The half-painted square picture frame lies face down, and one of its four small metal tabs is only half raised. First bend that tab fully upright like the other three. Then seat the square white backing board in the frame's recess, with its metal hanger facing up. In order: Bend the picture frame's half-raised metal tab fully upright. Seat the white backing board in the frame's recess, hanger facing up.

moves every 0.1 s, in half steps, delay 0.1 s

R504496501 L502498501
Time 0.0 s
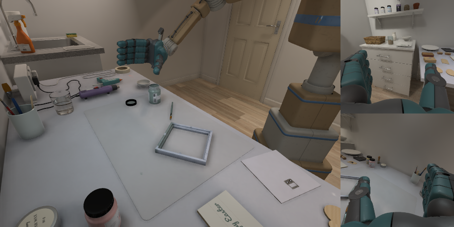C530 R466546435453507412414475544157t500404681i543593684m514593684r486593684l457593684e554482510 L714559271442508419419502558157t500597680i543407683m514407683r486407683l457407683e762543406

R505496476507496505500t500506500i500494500m500494500r500494500l500494500
R505494434519490513500t500511500i500489500m500489500r500489500l500489500
R507492405526488516500t500511500i500489500m500489500r500489500l500489500
R510494403528488517500t500510499i500489500m500489500r500489500l500489500 L502498501
R511494406527488519500t500509499i500489500m500489500r500489500l500489500
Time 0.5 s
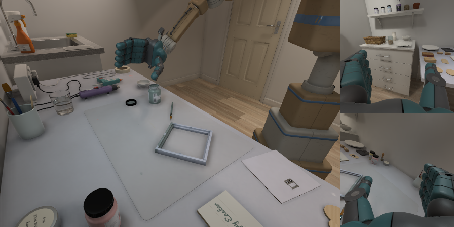C530 R467546417459517410414459531140t500415681i543581684m514581684r486581684l457581684e549477504 L713559271442508419419502558157t500597680i543407683m514407683r486407683l457407683e762543405

R512492409529488519500t500510499i500489500m500489500r500489500l500489500
R515492412529488519500t500510499i500490499m500490499r500490499l500490499 L503496503
R517490413527488519500t500510499i500490499m500490499r500490499l500490499
R519490413528490517500t500511500i500489500m500489500r500489500l500489500
R522488417529490519500t500512500i500488500m500488500r500488500l500488500
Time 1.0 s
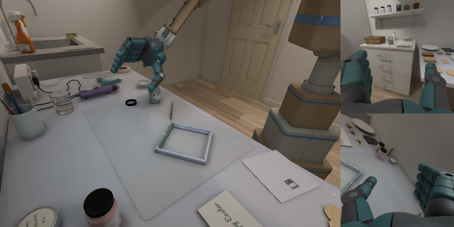C530 R470545391465534413421439508111t500428680i543565683m514565683r486565683l457565683e543471493 L713559271442508419419502558157t500597680i543407683m514407683r486407683l457407683e762543406

R524488422529490519500t500512500i500487500m500487500r500487500l500487500
R527488427527492519500t500512500i500488500m500488500r500488500l500488500
R532488435527492520500t500512500i500488500m500488500r500488500l500488500
R537488441528492521500t500512500i500488500m500488500r500488500l500488500
R543490447529494519500t500512500i500488500m500488500r500488500l500488500
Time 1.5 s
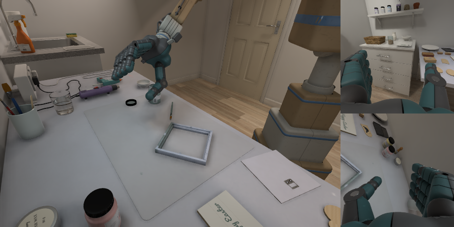C530 R476545370463550422435426482078t500443680i543547684m514547684r486547684l457547684e539469484 L714559271442508419419502558157t500597680i543407683m514407683r486407683l457407683e762543406

R548490456527494519500t500512500i500488500m500488500r500488500l500488500
R552494468527492519500t500512500i500488500m500488500r500488500l500488500
R555498478529492519500t500512500i500489500m500489500r500489500l500489500
R558508487529490519500t500512500i500495500m500495500r500495500l500495500
R560516494528490517500t500512500i500496500m500496500r500496500l500496500
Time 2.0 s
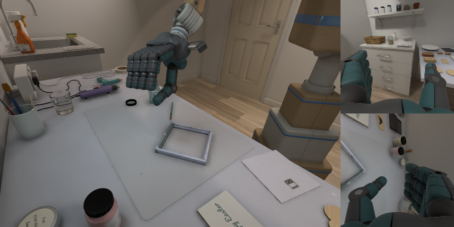C530 R489545361458563434452423457047t500458681i543531684m514531684r486531684l457531684e538472479 L714559271442508419419502558157t500597680i543407683m514407683r486407683l457407683e762543406

R563526504528490517500t500506498i500497499m500497499r500497499l500497499
R568536512528488517500t500502500i500498500m500498500r500498500l500498500
R571544522528488517500t500502500
R573548527529488515500t500508499i500497500m500497500r500497500l500497500
R574554529529486515500t500502500i500500501m500500501r500500501l500500501
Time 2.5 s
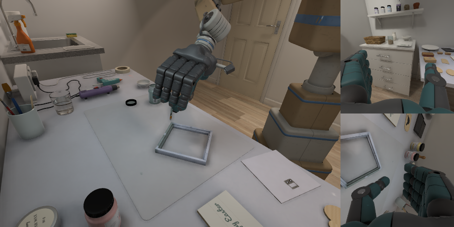C530 R510559365453572449473433431036t500467680i543528683m514528683r486528683l457528683e542489480 L714559271442508419419502558157t500597680i543407683m514407683r486407683l457407683e762543406

R576556532527486514500t500503500i500499500m500499500r500499500l500499500
R569552532526490512500t500500501i500501500m500501500r500501500l500501500
R560542528523492508500
R540528519515494506500i500501500m500501500r500501500l500501500
R516510510
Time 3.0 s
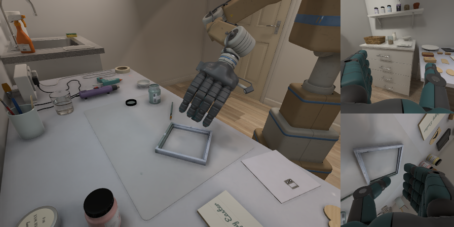C530 R524570371450576459485446418036t500467681i543529684m514529684r486529684l457529684e554512482 L714559271442508419419502558157t500597680i543407683m514407683r486407683l457407683e762543406

hold
hold
hold
hold
R504494501
R503492503
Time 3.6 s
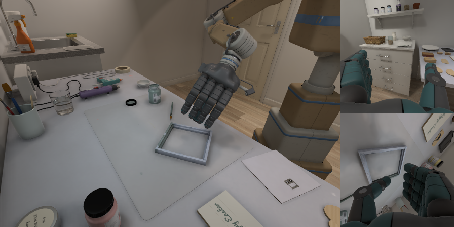C530 R524571372450577459485446417036t500467681i543529684m514529684r486529684l457529684e554513482 L713559271442508419419502558157t500597680i543407683m514407683r486407683l457407683e762543406

R503492503
hold
hold
R494502493509500488500
R485506482519502477500
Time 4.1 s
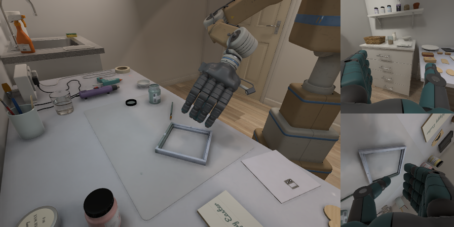C530 R524571371453579461483449416036t500467681i543529684m514529684r486529684l457529684e553511480 L714559271442508419419502558157t500597680i543407683m514407683r486407683l457407683e762543406

R479508471522502474500
R474512465520500473500
R471516462520500473500
R470520459520502473500
R470522459520502475500
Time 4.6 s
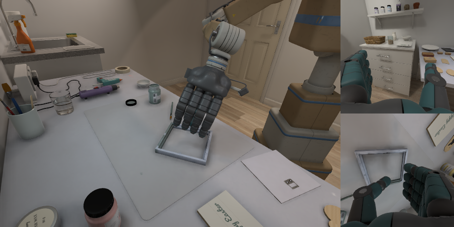C530 R517576362473594478473471408036t500467681i543529684m514529684r486529684l457529684e550513456 L713559271442508419419502558157t500597680i543407683m514407683r486407683l457407683e762543406

R470524459520500475500
R474526467519500477500
R478526473516502480500
R485524482514502486500
R491520488510500489500
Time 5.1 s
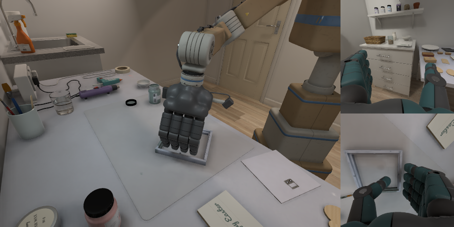C530 R510584352496600496468495405036t500467681i543529684m514529684r486529684l457529684e555510425 L713559271442508419419502558157t500597680i543407683m514407683r486407683l457407683e762544406

R495514496506500496500
hold
hold
hold
hold
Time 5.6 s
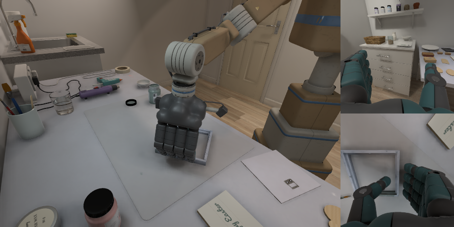C530 R509587351500600500468500405036t500467681i543529684m514529684r486529684l457529684e557509419 L714559271442508419419502558157t500597680i543407683m514407683r486407683l457407683e762544407

R502508501t500504500i500496500m500496500r500496500l500496500
R502518501t500506500i500495500m500495500r500495500l500495500
R504520501i500495500m500495500r500495500l500495500
R506516502t500506500i500495500m500495500r500495500l500495500
R505508504t500506500i500495500m500495500r500495500l500495500
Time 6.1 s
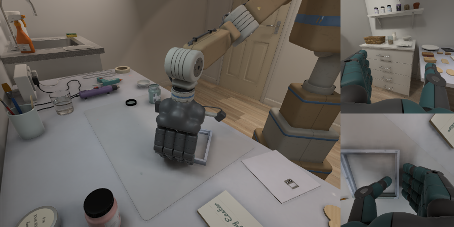C530 R509592350500600500468500405026t500472681i543524684m514524684r486524684l457524684e559509416 L713559271442508419419502558157t500597680i543407683m514407683r486407683l457407683e762543406

R502500505t500506500i500495500m500495500r500495500l500495500
Rt500506500i500495500m500495500r500495500l500495500
Rt500506500i500495500m500495500r500495500l500495500
Rt500506500i500495500m500495500r500495500l500495500
Rt500506500i500495500m500495500r500495500l500495500
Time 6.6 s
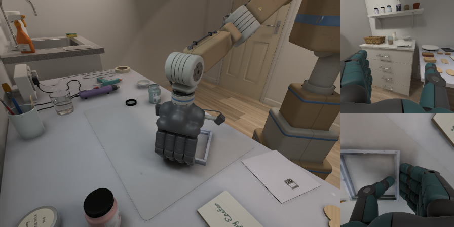C530 R509593350500600500468500405012t500479681i543517684m514517684r486517684l457517684e559509416 L713559271442508419419502558157t500597680i543407683m514407683r486407683l457407683e762544407

Rt500501500i500495500m500495500r500495500l500499500
Rt500502499i500499500m500499500r500499500
Rt500510495i500497498m500497498r500497498l500497498
Rt500519492i500494497m500494497r500494497l500494497
Rt500524489i500491496m500491496r500491496l500491496
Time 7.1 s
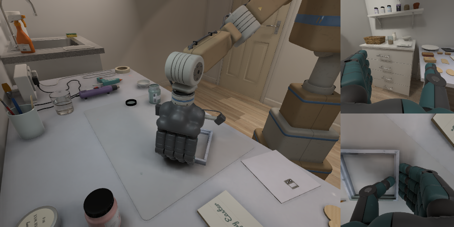C530 R509593351500600500468500405008t500481680i543515684m514515684r486515684l457515684e559509416 L714559271442508419419502558157t500597680i543407683m514407683r486407683l457407683e762544406

Rt500522490
Ri500491496m500491496r500491496l500491496
Rt500517492
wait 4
R507492505
hold
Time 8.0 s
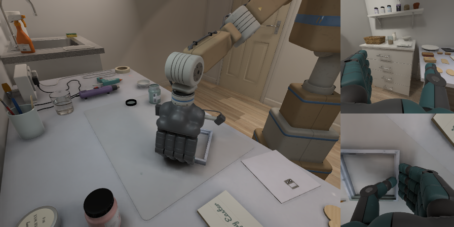C530 R509593350500600500468500405003t500485679i543514683m514514683r486514683l457514683e559509416 L713559271442508419419502558157t500597680i543407683m514407683r486407683l457407683e762544406

hold
hold
Rt500509496i500495498m500495498r500495498l500495498
R503492503t500501500i500500501m500500501r500500501l500500501
R503490503t500499500i500501500m500501500r500501500l500501500
R503488503t500499500i500502500m500502500r500502500l500502500
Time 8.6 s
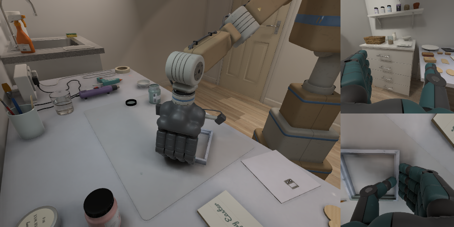C530 R509592351500600500468500405006t500484679i543515684m514515684r486515684l457515684e558509417 L714559271442508419419502558157t500597680i543407683m514407683r486407683l457407683e762544406

R505484504t500498499i500502499m500502499r500502499l500502499
R505476504t500498499i500503499m500503499r500503499l500503499
R503470503t500490500i500508500m500508500r500508500l500508500
R503468503t500484501i500514500m500514500r500514500l500514500
R503478503t500483502i500514501m500514501r500514501l500514501
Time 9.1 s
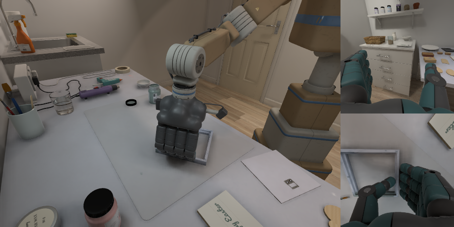C530 R509587351500600500468500405020t500477679i543523683m514523683r486523683l457523683e557509419 L714559271442508419419502558157t500597680i543407683m514407683r486407683l457407683e762544406

Rt500487501
hold
Rt500495500
R506492502
R513484500499508502500i500501500m500501500r500501500l500501500
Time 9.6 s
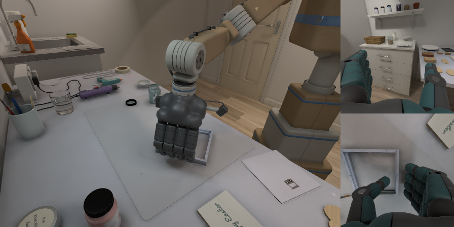C530 R509586351500600500468500405042t500465680i543532684m514532684r486532684l457532684e557509419 L713559271442508419419502558157t500597680i543407683m514407683r486407683l457407683e762543406

R517476500496518505500
R520474499490524509500
R523476500485528512500
R526480499483530511500
R527482497481530510500
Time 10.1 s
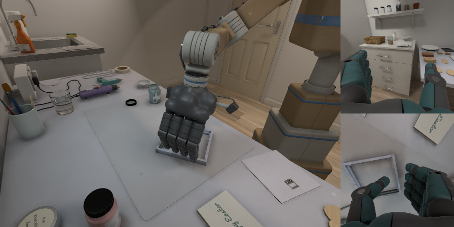C530 R514581350490599491448487416044t500464680i543533684m514533684r486533684l457533684e555514432 L714559271442508419419502558157t500597680i543407683m514407683r486407683l457407683e762543406

R527482495479528510500
R529484498478528509500
R530484498478528509500
R533484497478528507500
R534486493477526504500
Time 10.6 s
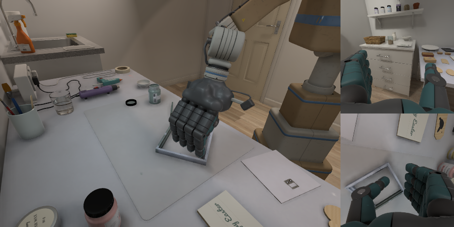C530 R522577348477594476429466438044t500464680i543533684m514533684r486533684l457533684e555519446 L714559271442508419419502558157t500597680i543407683m514407683r486407683l457407683e762543406

R536486494475526504500
R538488495474526501500
R538488495475526499500
R539488493475526497500
R541490492474526495500
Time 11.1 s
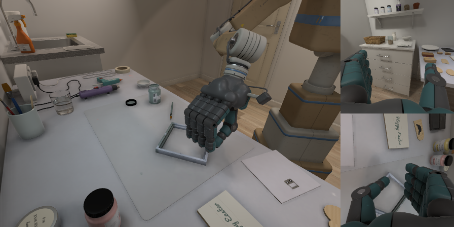C530 R532574346468586461417454468044t500464680i543533684m514533684r486533684l457533684e560525455 L714559271442508419419502558157t500597680i543407683m514407683r486407683l457407683e762543406

R543490492475526493500
R544490491476526491500
R544492491477524487500
R546492491480524486500
R546494491481526482500
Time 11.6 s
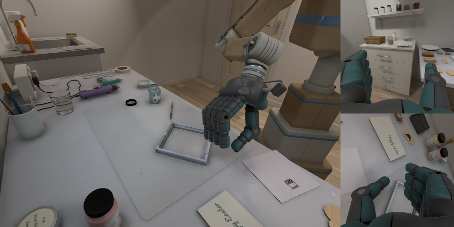C530 R543573343465580451409460500044t500464680i543533684m514533684r486533684l457533684e568532458 L714559271442508419419502558157t500597680i543407683m514407683r486407683l457407683e762543406

R548496490482526480500
R548496490486524480500
R547496489489524477500
R545498489490524475500
R545498489493524474500
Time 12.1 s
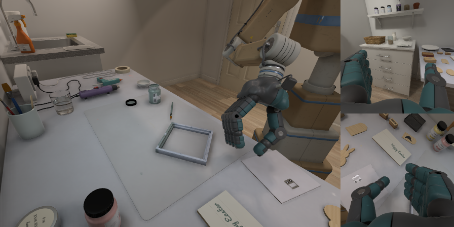C530 R557573339470580449406484530044t500464680i543533684m514533684r486533684l457533684e576538455 L714559271442508419419502558157t500597680i543407683m514407683r486407683l457407683e762543406

R545498489497526473500
R543500488501526475500
R541504487503524475500
R540504489505524474500
R538504490507526475500
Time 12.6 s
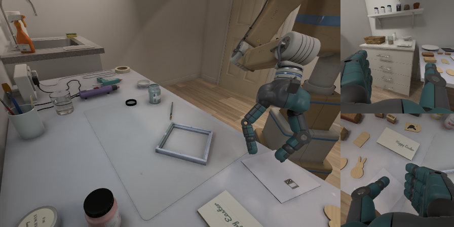C530 R567574336478587456414504550044t500464680i543533684m514533684r486533684l457533684e582541445 L714559271442508419419502558157t500597680i543407683m514407683r486407683l457407683e762543406

R536506490509526476500
R533508491512526479500
R533508491514526480500
R531508492514526480500
R529510491515528482500
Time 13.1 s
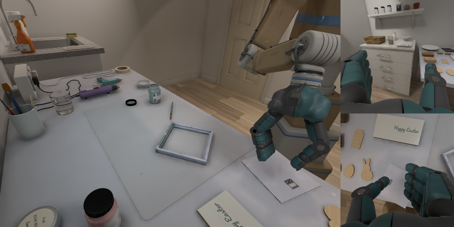C530 R577578333489595472434514574044t500464680i543533684m514533684r486533684l457533684e587540432 L714559271442508419419502558157t500597680i543407683m514407683r486407683l457407683e762544406

R526512493516528485500
R526512493518528485500
R524514494518528485500
R522516493519528488500
R521522495521522490500
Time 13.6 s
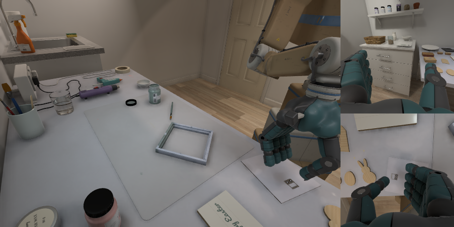C530 R584582331496599490456507589044t500464680i543533684m514533684r486533684l457533684e591537419 L714559271442508419419502558157t500597680i543407683m514407683r486407683l457407683e762544406

R521524495517516494500
R518528496512510496500
R516528497507502498500
R511516500
R503502503500500500500
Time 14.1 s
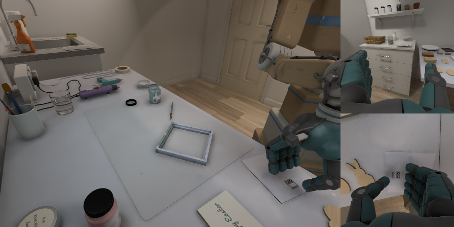C530 R588590329499600501463499593044t500464680i543533684m514533684r486533684l457533684e596535412 L714559271442508419419502558157t500597680i543407683m514407683r486407683l457407683e762544407

hold
hold
hold
hold
R497498501
R496498500
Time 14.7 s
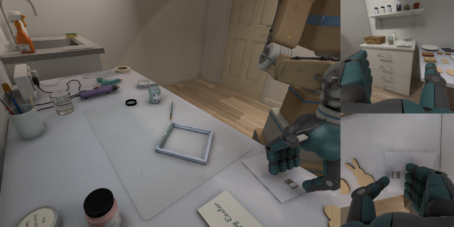C530 R588590329500600501463499593044t500464680i543533684m514533684r486533684l457533684e596535412 L714559271442508419419502558157t500597680i543407683m514407683r486407683l457407683e762544407

hold
hold
R497502497
R494506493
R495506496
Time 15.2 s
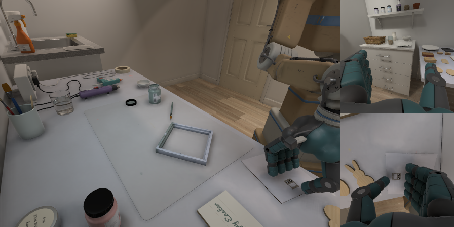C530 R587591328500600501463499593044t500464680i543533684m514533684r486533684l457533684e595534411 L714559271442508419419502558157t500597680i543407683m514407683r486407683l457407683e762544407

R500506500
R501508503
R501508503
R501506503
R501506503
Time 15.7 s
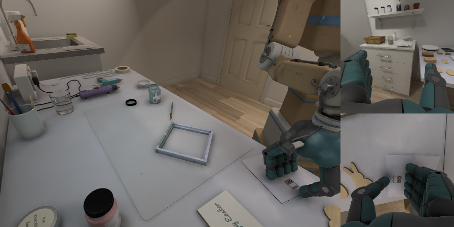C530 R587594328499600501463499593044t500464680i543533684m514533684r486533684l457533684e596534410 L714559271442508419419502558157t500597680i543407683m514407683r486407683l457407683e762544407

hold
R501506503
hold
hold
Rt500505500i500495500m500495500r500495500l500495500
hold
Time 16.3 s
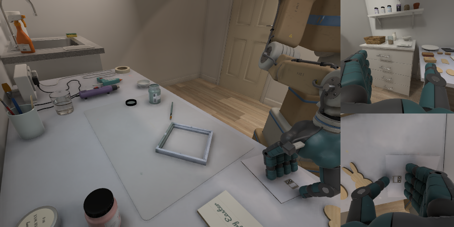C530 R587594328499600502463498593043t500464680i543533684m514533684r486533684l457533684e596534410 L714559271442508419419502558157t500597680i543407683m514407683r486407683l457407683e762543406

R501506503i500495500m500495500r500495500l500495500
Rt500505500i500495500m500495500r500495500l500495500
Rt500504500i500495500m500495500r500495500l500495500
Rt500499500i500495500m500495500r500495500l500495500
Rt500499500i500495500m500495500r500495500l500495500
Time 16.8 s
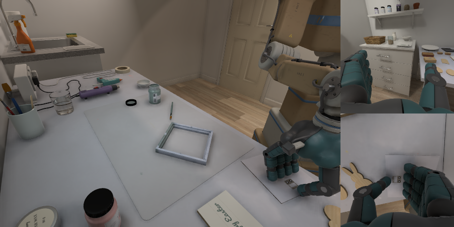C530 R587594328499600502463498593033t500469680i543527684m514527684r486527684l457527684e596534410 L714559271442508419419502558157t500597680i543407683m514407683r486407683l457407683e762543406

Ri500495500m500495500r500495500l500495500
Ri500495500m500495500r500495500l500495500
Ri500495500m500495500r500495500l500495500
Ri500495500m500495500r500495500l500495500
Ri500495500m500495500r500495500l500495500
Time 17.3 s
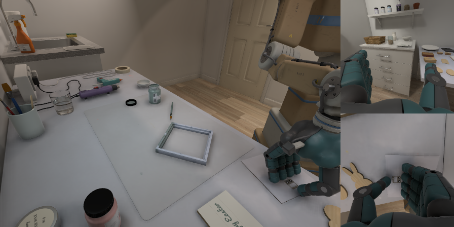C530 R586594328499600502463498593027t500468680i543521684m514521684r486521684l457521684e596534410 L714559271442508419419502558157t500597680i543407683m514407683r486407683l457407683e762543406

Ri500495500m500495500r500495500l500495500
Ri500495500m500495500r500495500l500495500
Ri500495500m500495500r500495500l500495500
Ri500495500m500495500r500495500l500495500
Ri500495500m500495500r500495500l500495500
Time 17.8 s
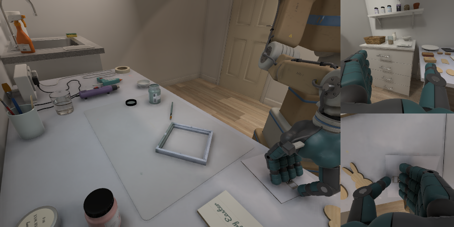C530 R586593328499600502463498593021t500468680i543515683m514515683r486515683l457515683e596534410 L714559271442508419419502558157t500597680i543407683m514407683r486407683l457407683e762543406

Ri500495500m500495500r500495500l500495500
Ri500495500m500501500r500501500l500495500
Rt500502500i500500499m500500499r500500499l500500499
Rt500507498i500498499m500498499r500498499l500498499
Rt500512496i500496498m500496498r500496498l500496498
Rt500513496
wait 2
R501490503
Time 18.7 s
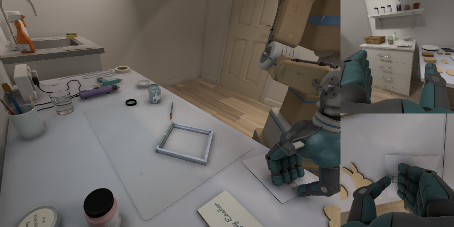C530 R586594328499600502463498593018t500468680i543512683m514512683r486512683l457512683e596534410 L714559271442508419419502558157t500597680i543407683m514407683r486407683l457407683e762543406

R499474504
R483460513498496499500
R467456526498490499500
R453460536498478499500
R441468544499468497500
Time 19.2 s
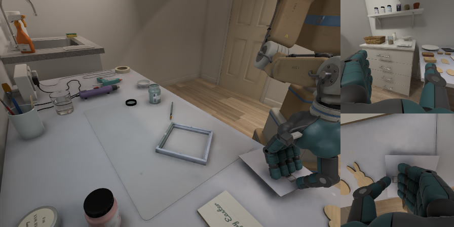C530 R582586331499600500458500591018t500468680i543512683m514512683r486512683l457512683e589534415 L714559271442508419419502558157t500597680i543407683m514407683r486407683l457407683e762544407

R431476549499464497500
R425482553499464497500
R421486558499464497500
R418490561501464498500
R418492561501464498500
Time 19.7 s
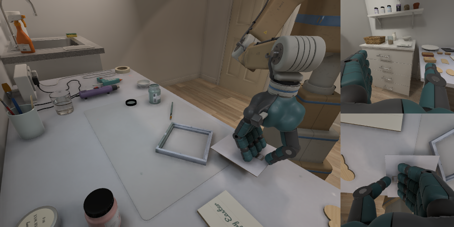C530 R561581345502600499429502571018t500468680i543512683m514512683r486512683l457512683e570528430 L714559271442508419419502558157t500597680i543407683m514407683r486407683l457407683e762544406

R418496560499466497500
R424500557499466497500
R429500553500464500500
R442500543500466500500
R453502534500472500500
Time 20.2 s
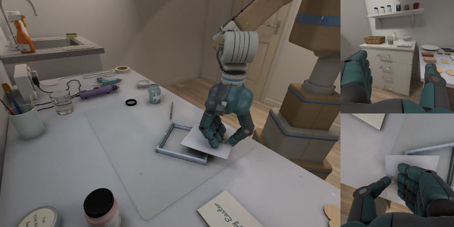C530 R540582360504600499409504542018t500468680i543512683m514512683r486512683l457512683e556519443 L713559271442508419419502558157t500597680i543407683m514407683r486407683l457407683e762543406

R464502527500484500500
R474504525500494500500
R486500514499498502500
hold
R501494503
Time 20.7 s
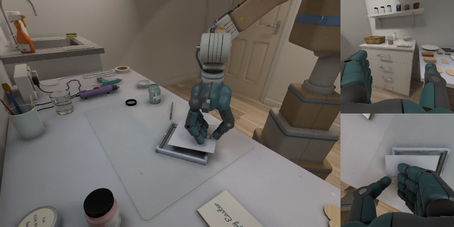C530 R532584366505600499405505532018t500468680i543512683m514512683r486512683l457512683e553516447 L713559271442508419419502558157t500597680i543407683m514407683r486407683l457407683e762543406

hold
R499498502
R489500500503498499500
R478502501507498498500
R477504500507498498500
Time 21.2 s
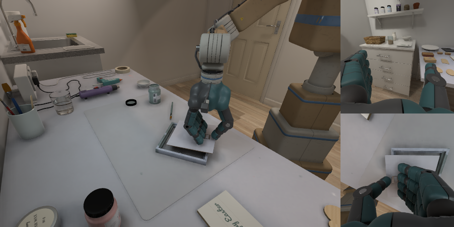C530 R530584366505600501405504531018t500468680i543512683m514512683r486512683l457512683e554516444 L714559271442508419419502558157t500597680i543407683m514407683r486407683l457407683e762543406

R483506500504500500500
R491506501
R497504501
R498502499
R497500497
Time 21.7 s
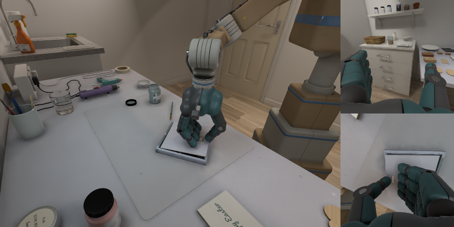C530 R526587366506600504405504531018t500468680i543512683m514512683r486512683l457512683e554516440 L714559271442508419419502558157t500597680i543407683m514407683r486407683l457407683e762543406

R498498495
R499496497
R498496499495500502500
R499500502492500504500
R500502504492500504500
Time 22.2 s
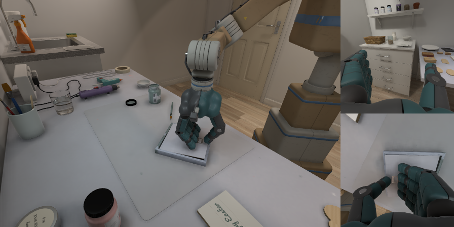C530 R525588364505600502405504531018t500468680i543512683m514512683r486512683l457512683e554516441 L714559271442508419419502558157t500597680i543407683m514407683r486407683l457407683e762543406

R500500504493500502500
R499498502
hold
hold
hold
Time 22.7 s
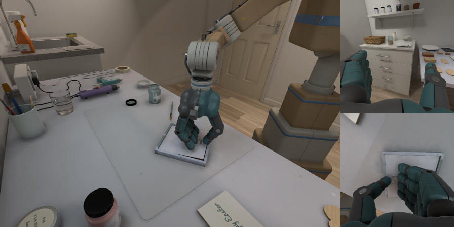C530 R524589364504600498405504531018t500468680i543512683m514512683r486512683l457512683e554516443 L714559271442508419419502558157t500597680i543407683m514407683r486407683l457407683e762543406

hold
hold
R503494503
R505494504
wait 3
Rt500510497i500499499m500498499r500498499l500499499
R502494501t500499499i500513501m500513501r500513501l500513501
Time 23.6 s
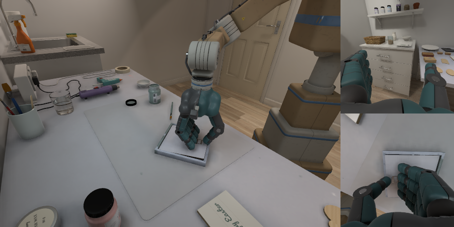C530 R525589365504600499405504531018t500468680i543512683m514512683r486512683l457512683e554516443 L714559271442508419419502558157t500597680i543407683m514407683r486407683l457407683e762543406

R502492501t500487500i500528501m500522501r500522501l500522501
R501490503t500481501m500527501r500527501l500527501
R502480505i500518500m500519500r500519500l500519500
R503466510499500502500i500515499m500515499r500515499l500515499
R503456516495500509500
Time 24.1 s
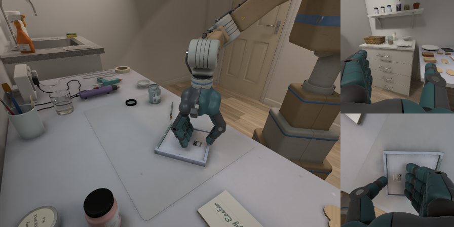C530 R525585365503600498405504531061t500454680i543540684m514540684r486540684l457540684e552515445 L713559271442508419419502558157t500597680i543407683m514407683r486407683l457407683e762543406

R502454522488500515500
R504454529484500522500
R504454536480500525500
R505456540480502527500
R506462543479502528500
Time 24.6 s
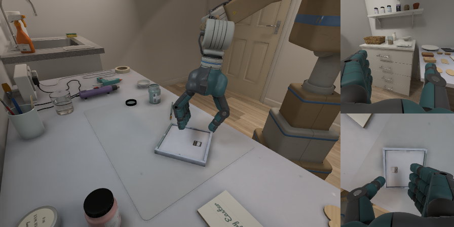C530 R525573373482597483406488532069t500451680i543546683m514546683r486546683l457546683e546504468 L714559271442508419419502558157t500597680i543407683m514407683r486407683l457407683e762543406

R506468541479500528500
R507474539480498527500
R506478536480500527500
R505482532480500527500
R507486522483500524500
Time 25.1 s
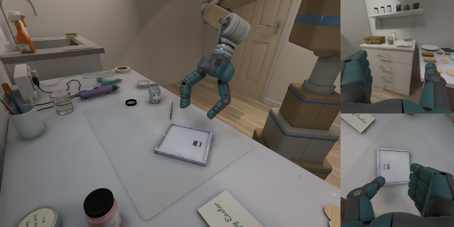C530 R526567383457583465412470537069t500451680i543546683m514546683r486546683l457546683e544491486 L714559271442508419419502558157t500597680i543407683m514407683r486407683l457407683e762543406

R505490515487500517500
R502494507492500510500
hold
R501496503
hold
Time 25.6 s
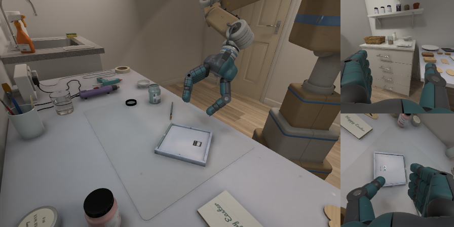C530 R526566384450577459415465539069t500451680i543546683m514546683r486546683l457546683e547493491 L713559271442508419419502558157t500597680i543407683m514407683r486407683l457407683e762543406

hold
hold
hold
hold
hold
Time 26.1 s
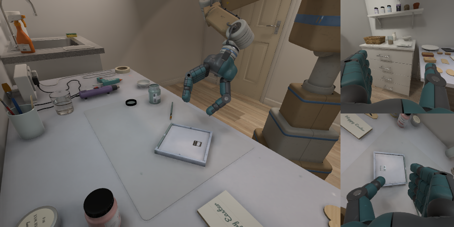C530 R526566384450577460415465539069t500451680i543546683m514546683r486546683l457546683e547493491 L713559271442508419419502558157t500597680i543407683m514407683r486407683l457407683e762543406

hold
hold
hold
hold
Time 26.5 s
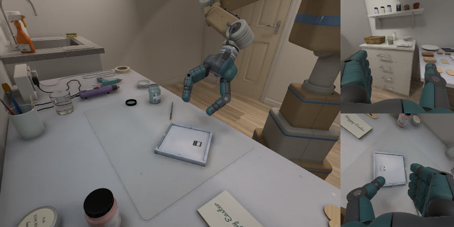C530 R526566384450577460415465539069t500451680i543546683m514546683r486546683l457546683e547493491 L713559271442508419419502558157t500597680i543407683m514407683r486407683l457407683e762543406

hold
hold
hold
hold
hold
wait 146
done
